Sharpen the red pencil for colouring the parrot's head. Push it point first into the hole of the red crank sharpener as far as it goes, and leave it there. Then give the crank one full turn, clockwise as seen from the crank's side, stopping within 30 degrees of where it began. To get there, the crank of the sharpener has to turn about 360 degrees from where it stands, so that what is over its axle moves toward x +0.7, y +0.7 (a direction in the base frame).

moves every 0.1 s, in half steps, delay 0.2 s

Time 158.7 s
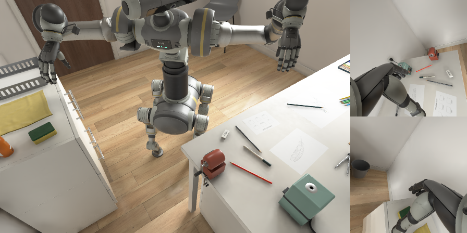C546 R391610412500600500477500403080t513490603i518589604m503590605r489590602l476588586e356604493 L595608418500600500522500597080t513510603i518411604m503411605r489410602l476412586e613619494

hold
Lm500501500
Li498500500m500516499r500509501l500502501
R500500500 L500500500i496500500m500537488r500536496l502520506
Li496500500m501548468r502554473l505545497
Li497500500m502537463r502546457l506552474
Lm502517472r502522461l504535460
Lr501504479
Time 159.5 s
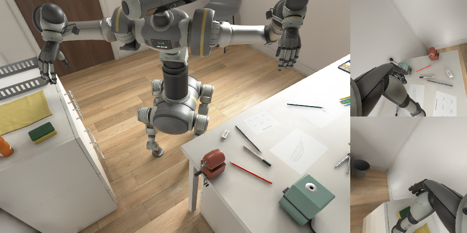C546 R391610412500600500478500403080t513490603i518589604m503590605r489590602l476588586e356604493 L595608418500600500522500597062t513510603i514411604m504459578r491463579l480455584e613619494

Lm500502494l500501487
Lm500500496r500499496l500499495
L498504496t500497501i500503501
L495508486500502500500t500493501i500507501
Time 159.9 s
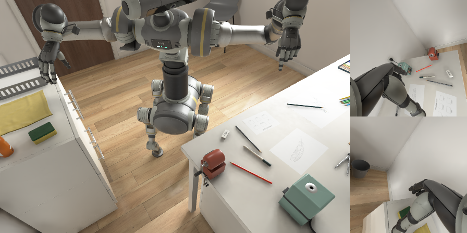C546 R391610412500600500478500403080t513490603i518589604m503590605r489590602l476588586e356604493 L595608418500600500522500597060t513511603i513411604m505464564r492467558l482468552e613619494

L487522465497506500500t500491499i500510498r500500499
L477540439496508502500t500489494i500510493
L470552421494510501500t500489489i500510489
L470558415493510502500t500489488i500509489
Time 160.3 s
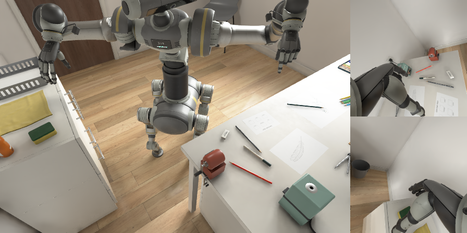C546 R391610413500600500478500403080t513490603i518589604m503590605r489590602l476588586e356604493 L593611412500600499525501597048t513502604i513421604m505463563r492466556l482467550e614619491

L467560416493510502500t500490491i500510493
L468562417493512502500t501490495i501510496e509484459
L470566415493512502500t501490498i501510499e508480453
L470568418493512502500t501495500i501505500e508482451
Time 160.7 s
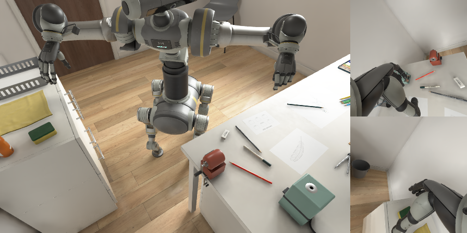C546 R391610413500600500478500403080t513490603i518589604m503590605r489590602l476588586e356604493 L586624394498600495533505594028t513489591i513433592m505463563r492466556l482467550e616616483

L470570421493510502500t500498500i500505500
L473572424493510502500t500497500i500504500
L474578426493512502500t500501500i500501500
L473582428493512502500t500496499i501507498m500500498r500500499l500500499
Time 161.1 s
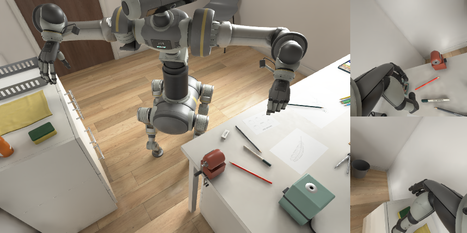C546 R391610413500600500478500403080t513490603i518589604m503590605r489590602l476588586e356603493 L579641374495599491541510590016t514482591i514442591m505463563r492466556l482467550e617613471

L476584433493510502500t500501500i500501500m500500499r500500499l501500500
L478588440492510504500t500496500r500501500
L482594451492512504500t500495499i500503499r500500499
L486596459495510504500t501489497i502509496m500500497r500500498l500500498
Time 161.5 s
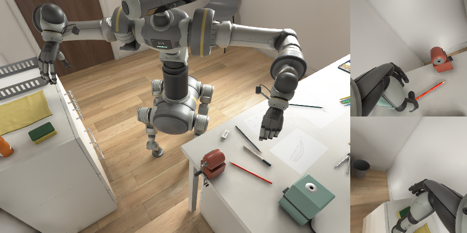C546 R391610413500600500478500403080t513490603i518589604m503590605r489590602l476588586e356603493 L573657361493599488548514586013t514480590i515446591m505463561r492466555l482467550e616609456

L491584473496508502500t501499500i500499500m500500501r500499500l500500501
L495566486496508502500t500502501r500500501l500500501
L499544494m500500502l500500501
L502524497497502500500i499497501m500500501
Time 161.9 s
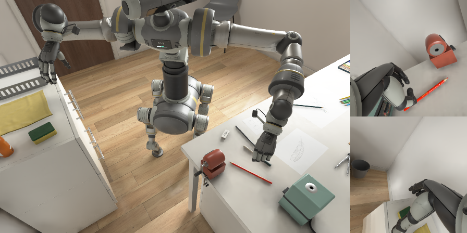C546 R391610412500600500478500403080t513490603i518589604m503590605r489590602l476588586e356604493 L570676353489598485554518582005t515474589i515449590m505463561r492466554l482467549e613606444

hold
L500502500
hold
hold
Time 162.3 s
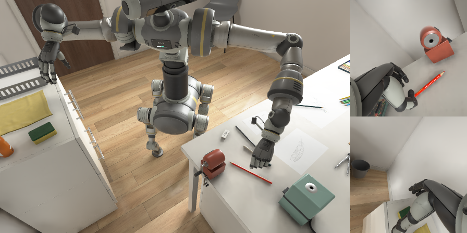C546 R391610412500600500478500403080t513490603i518589604m503590605r489590602l476588586e356604493 L571681353489598483556520581011t514477590i514444591m505463562r492466555l482467550e613606442

hold
L500508497t500499500i500501500
L498520496t501496499i501503499m500500499r500500499l500500499
L496536495t500499500i500501500m499500500r500499500l501500500
L496546492t500497499i500502499m500500499r500500499
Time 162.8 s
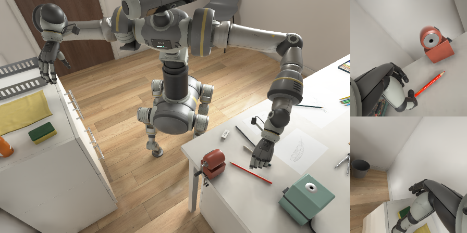C546 R391610413500600500478500403080t513490603i518589604m503590605r489590602l476588586e356604493 L570683352489598484556520581010t514476590i515445591m505463562r492466555l482467550e612606441

L496544492t500501501i500500501m500500501r500500501l500500501
L496534495t500500499i500501500m501500500
L498520496t501498499i501504499m500500498r500500498l500500498
L500510497t500501500i499500500m499500500r499500500l501500500
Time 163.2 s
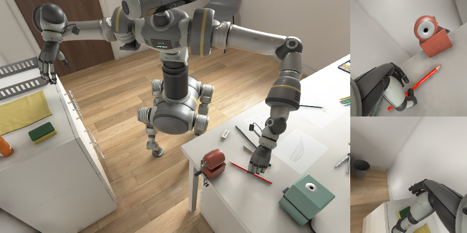C546 R391610412500600500478500403080t513490603i518589604m503590605r489590602l476588586e356604493 L569692351489598484556520581008t514475590i515446591m505464562r492466556l482467550e610608435

Lt500501501i500499501m500500501r500500501l501500500
Lr500500501l500500501
Lt500500501i500501500
Lt500496501i501505500
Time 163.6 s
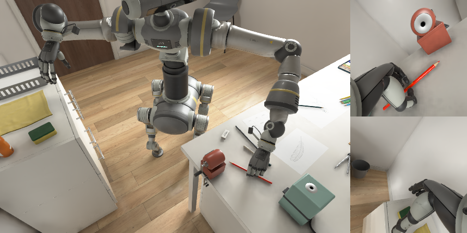C546 R391610413500600500478500403080t513490603i518589604m503590605r489590602l476588586e356603493 L569693351489598484556520581007t515474590i515446592m505464562r491466556l483467550e609608434

hold
Li501505500
Li500505500
Lt500498500i500505500
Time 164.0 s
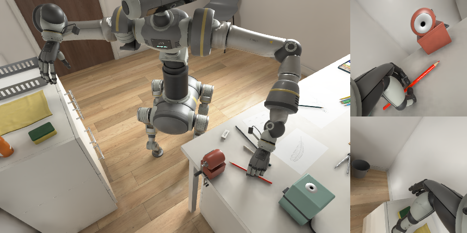C546 R391610413500600500478500403080t513490603i518589604m503590605r489590602l476588586e356604493 L569693351489598484556520581001t515471590i516451592m506463563r492466555l482467550e609608434

Li500505500
Lt500500501i500500499
Lt500500499i500502498m500500499
Lt501497498i501504497m500500497r500500498l500500498
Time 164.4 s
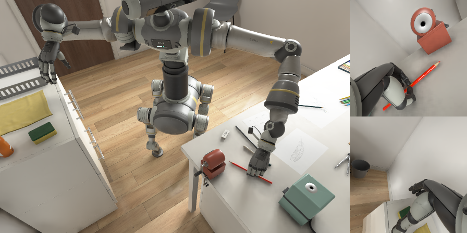C546 R391610413500600500478500403080t513490603i518589604m503590605r489590602l476588586e356604493 L569693351489598484556520581000t515470590i516454592m506463563r492466555l482467550e609608434

L499500502
L499494502i501505498m500500497r500500497l501500498
L500486500t501496499m500500497l501499498
L500478500r500500498
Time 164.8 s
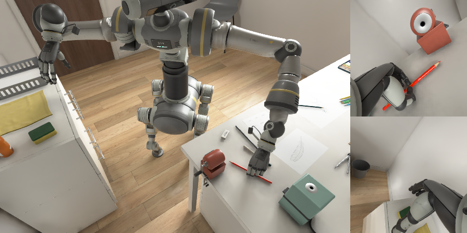C546 R391610412500600500478500403080t513490603i518589604m503590605r489590602l476588586e356604493 L569692351489598484556520581000t515470590i516455591m506463559r492466553l482467548e609608435

L500470500t500495498i501505498m500500497r500500498l500500498
L502460501
L506454505m500500497r500500498l500500498
L511458506
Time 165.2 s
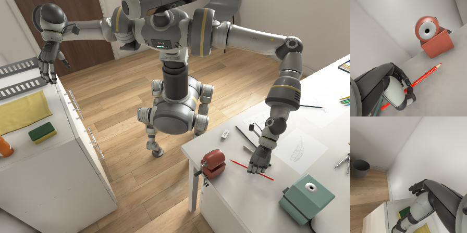C546 R391610412500600500478500403080t513490603i518589604m503590605r489590602l476588586e356604493 L570685351489598483556520581000t515470590i516455592m506463556r492466551l482467546e611605437

L512466507m500500498r500500498l500499498
L511478506
L506486505
Lm500499499r500499499l500499499
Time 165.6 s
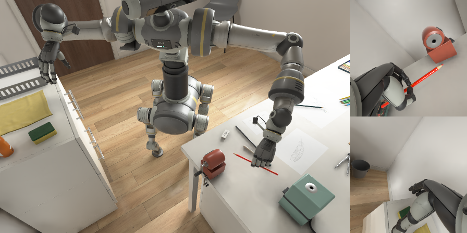C546 R391610412500600500478500403080t513490603i518589604m503590605r489590602l476588586e356604493 L572678352489598484556520581000t515470590i516455592m506463554r492466549l482466544e613606443

hold
hold
L500498503500496500500
L498496506503490500500r500499499
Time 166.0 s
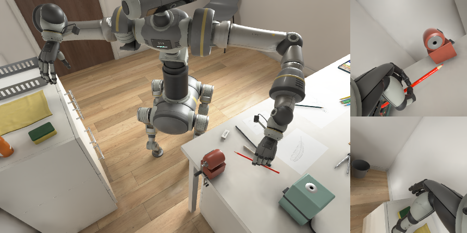C546 R391610412500600500478500403080t513490603i518589604m503590605r489590602l476588586e356604493 L572678353489598484556520581000t515470590i516455592m506462553r492465548l482465543e613606444

L497494510504482498500
L496492515504476498500
L495490519506470499500
L494490524506464499500
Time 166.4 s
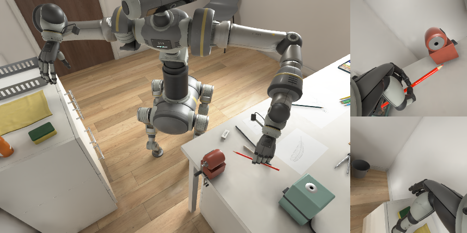C546 R391610412500600500478500403080t513490603i518589604m503590605r489590602l476588586e356604493 L571676355492599485543517589000t515470590i516455592m506462553r492465547l482465543e614607448

L496490525506462499500
L498492526507462501500
L499494524506460502500
L496496525506460502500
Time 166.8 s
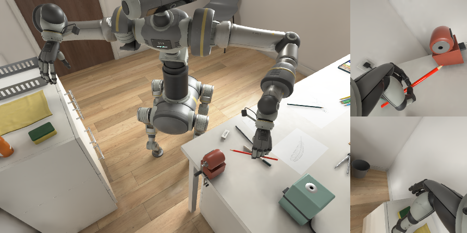C546 R391610412500600500478500403080t513490603i518589604m503590605r489590602l476588586e356604493 L571674361496599488516512598000t515470590i516455592m506462553r492465547l482465543e616610453

L496498528506462502500
L498498526506462502500
L498498526506462502500
L495500526506462502500
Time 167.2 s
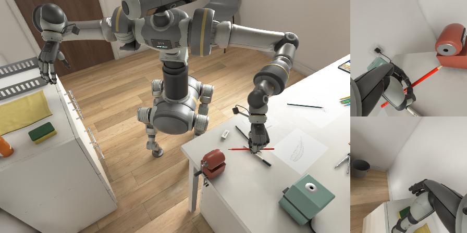C546 R391610413500600500478500403080t513490603i518589604m503590605r489590602l476588586e356604493 L570674366497600491490509599000t515470590i516455592m506462553r492465547l482465543e616611455

L492500527508462503500
L492500527508462503500
L489502524506464502500
L484502518505466504500
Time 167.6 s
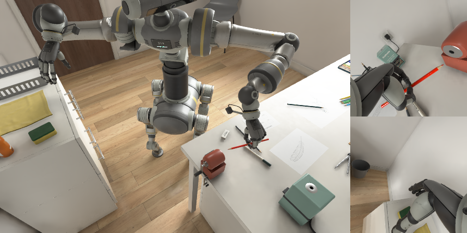C546 R391610412500600500478500403080t513490603i518589604m503590605r489590602l476588586e356604493 L569674373497600495459503591000t515470590i516455592m506462553r492465547l482465543e615610452

L481502508505470504500
L479502501503478502500
L482502496502488501500
L488502496
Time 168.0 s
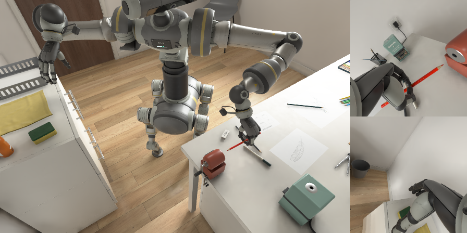C546 R391610412500600500478500403080t513490603i518589604m503590605r489590602l476588586e356604493 L565674374496600497443500582000t515470590i516455592m506462553r492465547l482465543e613605443

L494500498t501494497r499499499
hold
L498500499
hold
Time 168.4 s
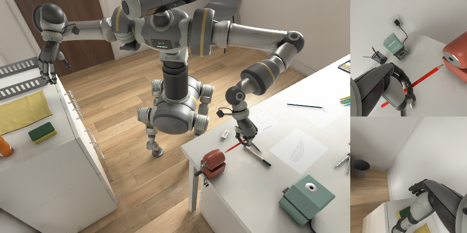C546 R391610412500600500478500403080t513490603i518589604m503590605r489590602l476588586e356604493 L563674374495600497441500581000t515470590i516455592m506462553r491464547l482465543e612603440

hold
L496500499500498500500
L488502493499498502500
L483502489e488492476
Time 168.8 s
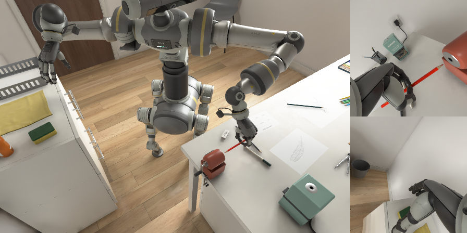C546 R391610413500600500478500403080t513490603i518589604m503590605r489590602l476588586e356604493 L562674373495600497441500581000t515470590i516455592m506462553r491464547l482465543e611602439

L481502488e490496477
L485500491e488490476
L488498493e491492483
L492498494e496498492
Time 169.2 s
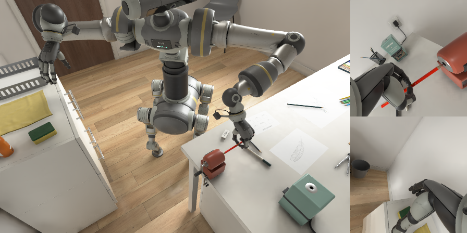C546 R391610412500600500478500403080t513490603i518589604m503590605r489590602l476588586e356604492 L559675372495600497441500581000t515470590i516455592m506462553r491464547l482465543e609600433

Le498498496
hold
hold
hold
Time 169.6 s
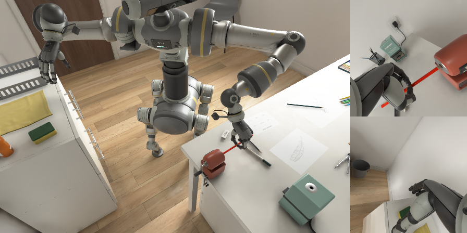C546 R391610412500600500478500403080t513490603i518589604m503590605r489590602l476588586e356604493 L558674371495600496441500581000t515470590i516455592m506462553r491464547l482465543e608600432

L494498498
L486500492
L480500487
L477498484500502500500
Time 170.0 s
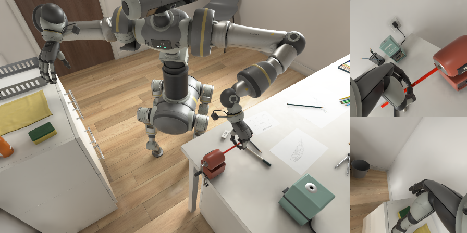C546 R391610412500600500478500403080t513490603i518589604m503590605r489590602l476588586e356604493 L556674370495600496441500581000t515470590i516455592m506462553r491464547l482465543e607599430

L475498486
L475500486
L480500487
L485500491
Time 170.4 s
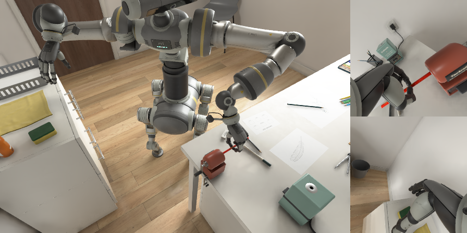C546 R391610412500600500478500403080t513490603i518589604m503590605r489590602l476588586e356604492 L551674366495600496442500581000t515470590i516455592m506462553r491464547l482465543e603596423

L489500494
L495500496t502494497
hold
L497498498
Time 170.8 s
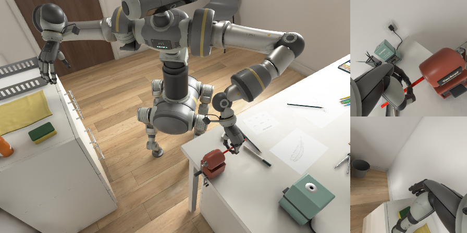C546 R391610413500600500478500403080t513490603i518589604m503590605r489590602l476588586e356604492 L549674366495600496441500581000t515470590i516455592m506462553r491464547l482465543e601595421

hold
hold
hold
Ri499500500m500494500r500499500
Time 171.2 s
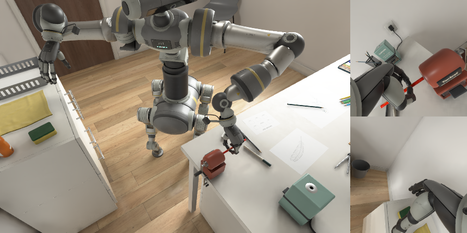C546 R391610413500600500478500403080t513490603i518589604m503590605r489590602l476588586e356604493 L549674365495600496441500581000t515470590i516455592m506462553r491464547l482465543e601595421

Ri497500500m500472495r500483501l501493503
Ri496500500m501453477r501456489l503469505
Ri496500500m502456463r502446464l506449489
Rm502474466r502463455l505453465
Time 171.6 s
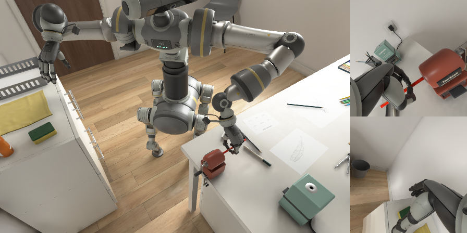C546 R391610413500600500478500403073t513490603i515589604m503562600r490571603l477578590e356604493 L549674365495600496441500581000t515470590i516455592m506462553r491464547l482465543e601595421

Rr501486465l504475460
Rm500498493l501495476
Rm500500495r500500496l500500493
R501500498t500502501i500498501m500500496r500500498l500501497 Lt501496499i500504498
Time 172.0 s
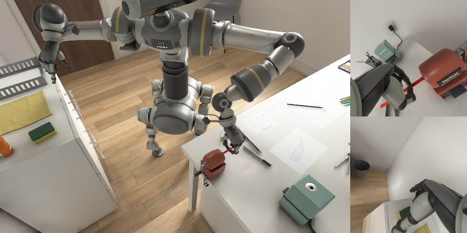C546 R391610413500600500478500403060t513489603i513588604m505537566r491534558l482532553e356604493 L549674365495600496441500581000t515469590i516455592m506462553r491464547l482465543e601595420

R509504495500498500500t500505501i500495501 Lt500499499i500501499
R523508487498496499500t500508501i500492501 Lt500501500i500499500
R548516474497492498500t500510501i500490500
R574524461495488496500t500510501i500490500 Lt500501500i500499500
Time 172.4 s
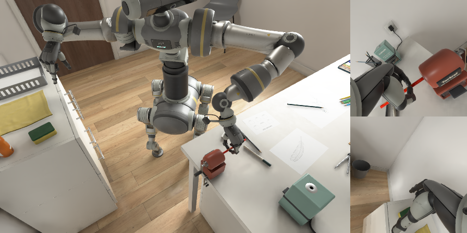C546 R393611411500600500479500402054t513493604i513582606m505537562r491534556l482533550e356605490 L549674365495600496442500581000t515470590i516455592m506462553r491464547l482465543e601595420

R588530452494484498500t500507500i500489500 Lt500502500i500498500m500500501r500500501l500500501
R593532448494482498500t500504499i500489500 L502502501t500506500i499493499m500501504r500501503l500502502
R595532450495484496500t500503498i500489500 L502500501t499509501i498490499m500502506l500501502
R595532450495484496500t500506499i500489500 Lm500501506r500502505l501501504
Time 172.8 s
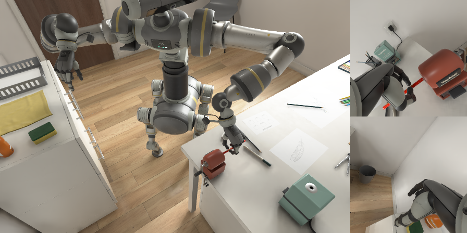C546 R414618400503600496492496400035t513504605i513567605m505537562r491534556l482533550e359611472 L549674365495600496442500581004t515474590i516450592m506463555r491465549l481466544e600595420

R593534448494482495500t500509500i500495500 L502490501t499503500i499495500m499500505r500500504
R592536450494482495500t500511500i500495500 L503478502r500500503
R594536451494484495500t500511500 L511454506t500499500m500500502r500500502l500500501
R594536451494484495500t500503500i500494499 L522434514r500500502l500500501
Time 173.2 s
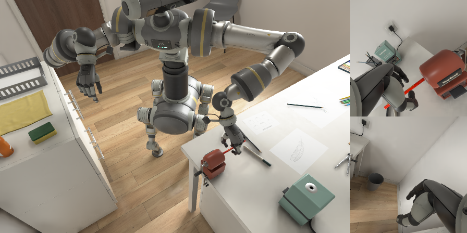C546 R435625389507599492504492400022t513514605i513559606m505536562r491534556l482533550e367619453 L550671366495600496442500581012t514478590i514444591m505464561r491465553l482466548e601595422

R594536451494484495500t501513497i502484495m500500498r500500498l501500498 L536426523m500500501l500500501
R592538450495484496500t500501500i499500500m500500501r500500499l501500500 L548430530r500500501l500500501
R592540450496482495500t499503500i499504501m500500501 L557444534
R591540452495482494500t500506499i500498500m500501500l500499500 L559458538r500501501
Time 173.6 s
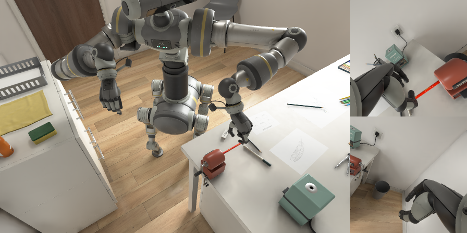C546 R455633377511599490516488402009t513522604i514551604m505536562r491534555l482533550e380626438 L558655371494600496442500581012t514478591i514443591m505464562r491465555l482466549e610598436

R591540452495484494500t500500501i500504501m500501500r500500501l500499500 L551472535
R591542452494484495500m500500499 L540482526
R589546450495484494500i499506501m500499501 L525492514l501500501e505522532
R588548452495484494500 L511496506
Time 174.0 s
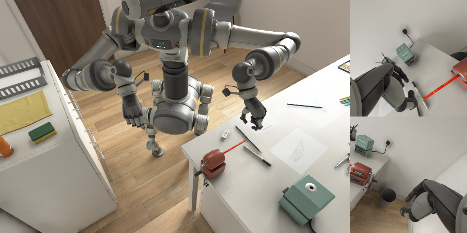C546 R473641368516598489527485405011t513523604i513555605m505537562r492534555l482532550e393631428 L568650377494600496442500581012t514478591i514443591m505464562r491466555l482466549e615611453

R587550454495484494500l500501500 L504498501
R586554455496484495500 Ll500501500
R583556456496482495500 L500500500
R582560457496482492500
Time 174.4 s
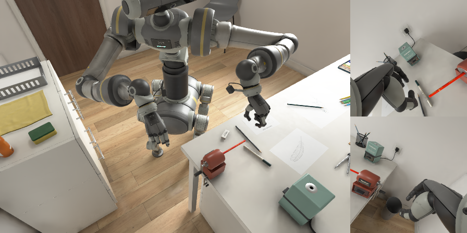C546 R495654357522597489539481410013t513521605i513558605m505536563r492534556l482533550e408636422 L570649378495600496442500581012t514478591i514443591m505464562r491466556l482467550e616612455

R575566462496484492500e559508483
R564568466496486495500e552504485
R545560474496488495500
R529550485498492496500
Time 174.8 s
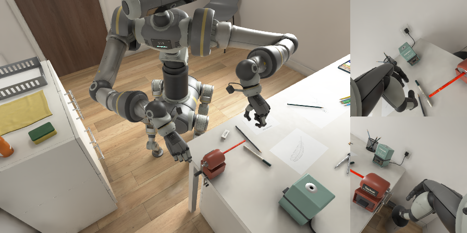C546 R511668349527596490549477416013t513521605i513558605m505536563r492534556l482533550e422638419 L570649378495600496442500581012t514478591i514443591m505464562r491466556l482467550e616612455

R515530491500496497500
R508514496500498497500
hold
hold
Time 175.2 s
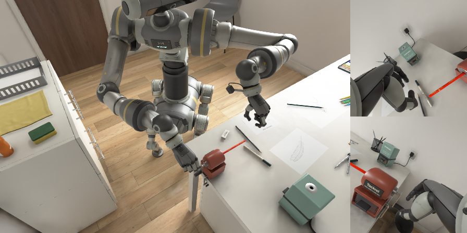C546 R514674347530595490551475418013t513521605i513558605m505536563r492534556l482533550e426640419 L570649378495600496442500581012t514478591i514443591m505464562r491466556l482467550e616613455

hold
R500508500
R504516498
R508528496e510500497
R511536496e511494496
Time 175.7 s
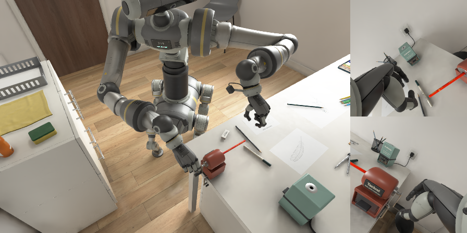C546 R514675347530595490551475418013t513521605i513558605m505536563r492534556l482533550e427641419 L570649378495600496442500581012t514478591i514443591m505464562r491466556l482467550e616613455

R511536496e514498498
R510532497t500503500i500498500
R507522498t500507500i500495500
R504512498i500495500
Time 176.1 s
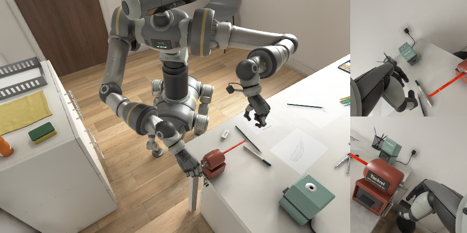C546 R517683346530595490551475418013t513521605i513557605m505536563r492534556l482533550e430641419 L570649378495600496442500581012t514478591i514443591m505464562r491466556l482467550e616612455

R503506500t499506500i500495500
Rt500506500i501495500 L500500500
R500502500t500506500i501495500
Rt500506500i501494500
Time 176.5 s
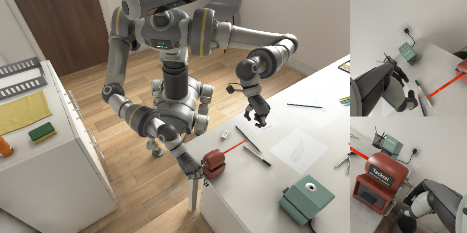C546 R517685346530595490551475418003t513528605i513552606m505536563r492534556l482533550e431642419 L570649378495600496442500581012t514478591i514443591m505464562r491466556l482467550e616612455

R500502500t500506499i500495500
R500504500i500494500
Rt500505498i500495498m500501499
Rt501509496i502489495m500500498r500500498l500500499
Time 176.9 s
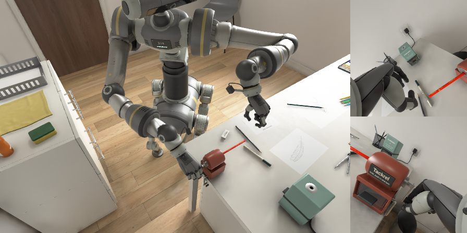C546 R517685346530595490551475418000t513534605i513548606m505536562r492534556l482533550e431642419 L570649378495600496442500581012t514478591i514443591m505464562r491466556l482467550e616612455

R497504508t501515494i503485493m500500497l501500498
R492502514r500500497
R487494520m500500497l501500498
R485486526r500500498l501500498
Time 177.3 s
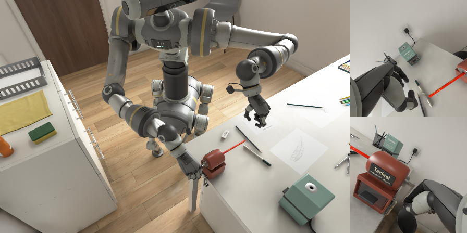C546 R516685347530595490551475418000t513536604i515544605m505536559r492534554l482533548e430643419 L570649378495600496442500581012t514478591i514443591m505464562r491466556l482467550e616612454

R485476526m500500497r500500498
R487468523t502513495r500500498l500500498
R491460515m500500498r500500498l500500498
R495456506m500500498r500500498
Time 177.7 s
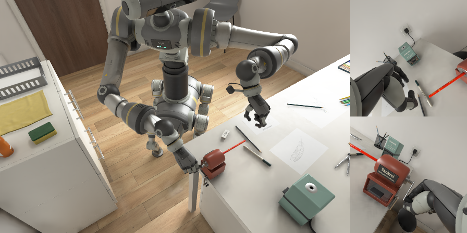C546 R514682352530595490551475418000t512537604i515544605m505537556r492534552l483533546e423643421 L570649378495600496442500581012t514478591i514443591m505464562r491466556l482467550e616612455

R501456498m500500498r500500498l500500498
R506460489m500501498r500501498
R512464481l500501499
R517470475r500501499l500501499
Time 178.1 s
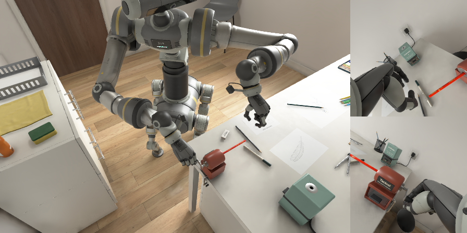C546 R513672353530595490551475418000t513537604i515545605m505537554r492534549l482533544e421639419 L570649378495600496442500581012t514478591i514443591m505464562r491466556l482467550e616612455

R519478469i501488495r500501499
R521486466l500501499
R523496464
R521508466t503513494r500501499
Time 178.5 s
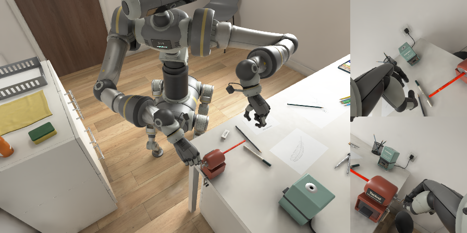C546 R517667347530595490551476418000t513537604i514545605m505538553r492535548l482534543e428634416 L570649378495600496442500581012t514478591i514443591m505464562r491466556l482467550e616612454

R519518469e536482490
R517526472e534476489
R512534479e529484492
R507540488t502513495e522492497
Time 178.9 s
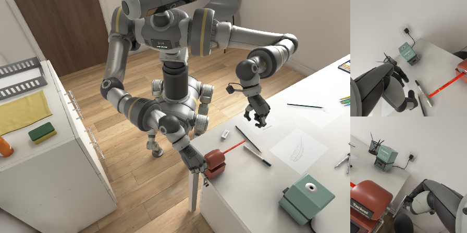C546 R521670340530595490551475418000t513537603i514545605m505538553r492536547l482535543e436630413 L570649378495600496442500581012t514478591i514443591m505464562r491466556l482467550e616612455

R502544497e513500500
R496544505e502510504
R491542515
R484536523
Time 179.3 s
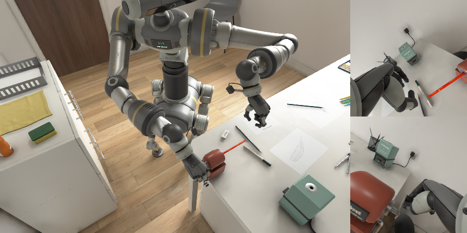C546 R522679338530595490551475418000t513538603i514546605m505538553r492536547l482535543e439630413 L570649378495600496442500581012t514478591i514443591m505464562r491466556l482467550e616612454

R482524529t502512495
R482516529
R485508526
R487500520
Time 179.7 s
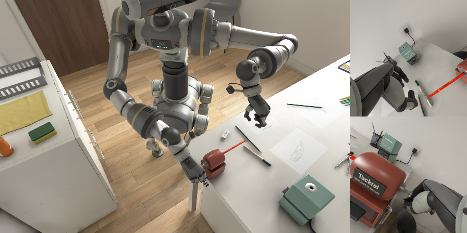C546 R519685343530595490551476418000t513538603i514546605m505538553r492536547l482535543e434634415 L570649378495600496442500581012t514478591i514443591m505464562r491466556l482467550e616613455

hold
R498498503
hold
hold
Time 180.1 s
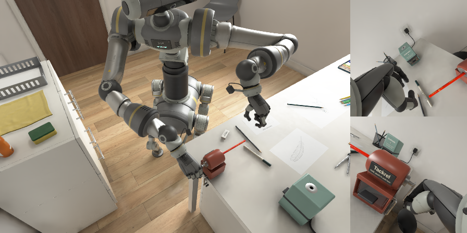C546 R517686346530595490551475418000t513538603i514546605m505538553r492536547l482535543e430635416 L570649378495600496442500581012t514478591i514443591m505464562r491466556l482467550e616612455

Rt501506498i501493498
R499496502t499500500i500499500
R497496500t500499500i500501500
R496496499
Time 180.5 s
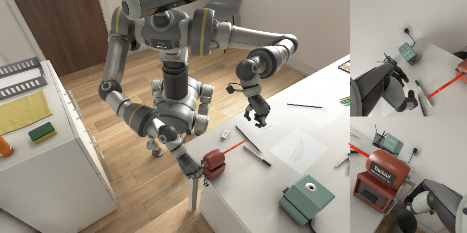C546 R517686346530595490551475418000t513538604i514547605m505538553r492536547l482535543e430635416 L570649378495600496442500581012t514478591i514443591m505464562r491466556l482467550e616612455

R491496495t500500499i500501499
R488496493t500500499
R479496488t500495500i499505500
R471494485t500488500i499508500m500501503r500498502l500499501
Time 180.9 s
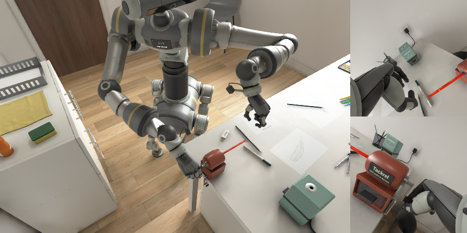C546 R516685346530595490551475418000t512535604i514548605m505538553r492536547l482535543e429635416 L570649378495600496442500581012t514478591i514443591m505464562r491466556l482467550e616612455

R462486481t500483500i499510500m500500504r500498505l500498504
R459476481t500489500m500497505r500499504l500499503
R461456488t500495500i500503500m500499505r500500503l501499505
R465442496t500500501r500500502
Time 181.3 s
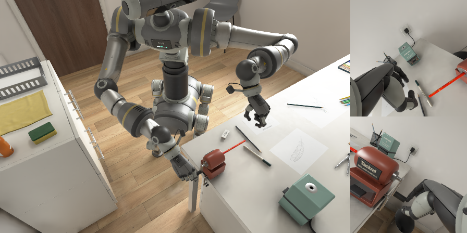C546 R508682341530595490551475418014t512521604i513557605m505537557r492534551l482533545e424631415 L570649378495600496442500581012t514478591i514443591m505464562r491466556l482467550e616612455

R473444502m500501503l500500503
R484454505r500500502
R492470504m500500502l500500502
R496486502r500500502
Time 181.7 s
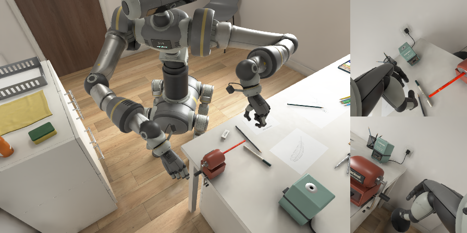C546 R502671341530595490551475418014t512521605i513558605m505537560r492534553l482533549e417625415 L570649378495600496442500581012t514478591i514443591m505464562r491466556l482467550e616612455

hold
R498498499
Rr500500501
hold
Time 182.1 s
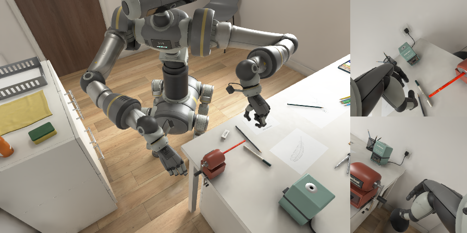C546 R502668342530595490551475418014t512521605i513558605m505537562r492534555l482533550e416624415 L570649378495600496442500581012t514478591i514443591m505464562r491466556l482467550e616612454

hold
hold
hold
hold
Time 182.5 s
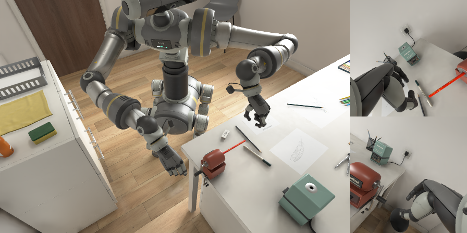C546 R501668342530595490551475418014t512521605i513558605m505537562r492534555l482533550e416624415 L570649378495600496442500581012t514478591i514443591m505464562r491466556l482467550e616612454

hold
hold
hold
hold
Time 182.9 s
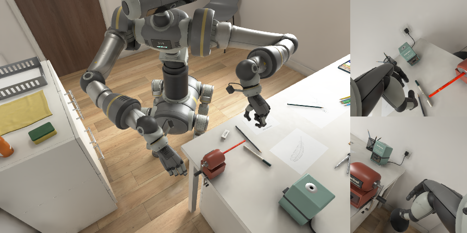C546 R501668342530595490551475418014t512521605i513558605m505537562r492534555l482533550e416624415 L570649378495600496442500581012t514478591i514443591m505464562r491466556l482467550e616612454

done
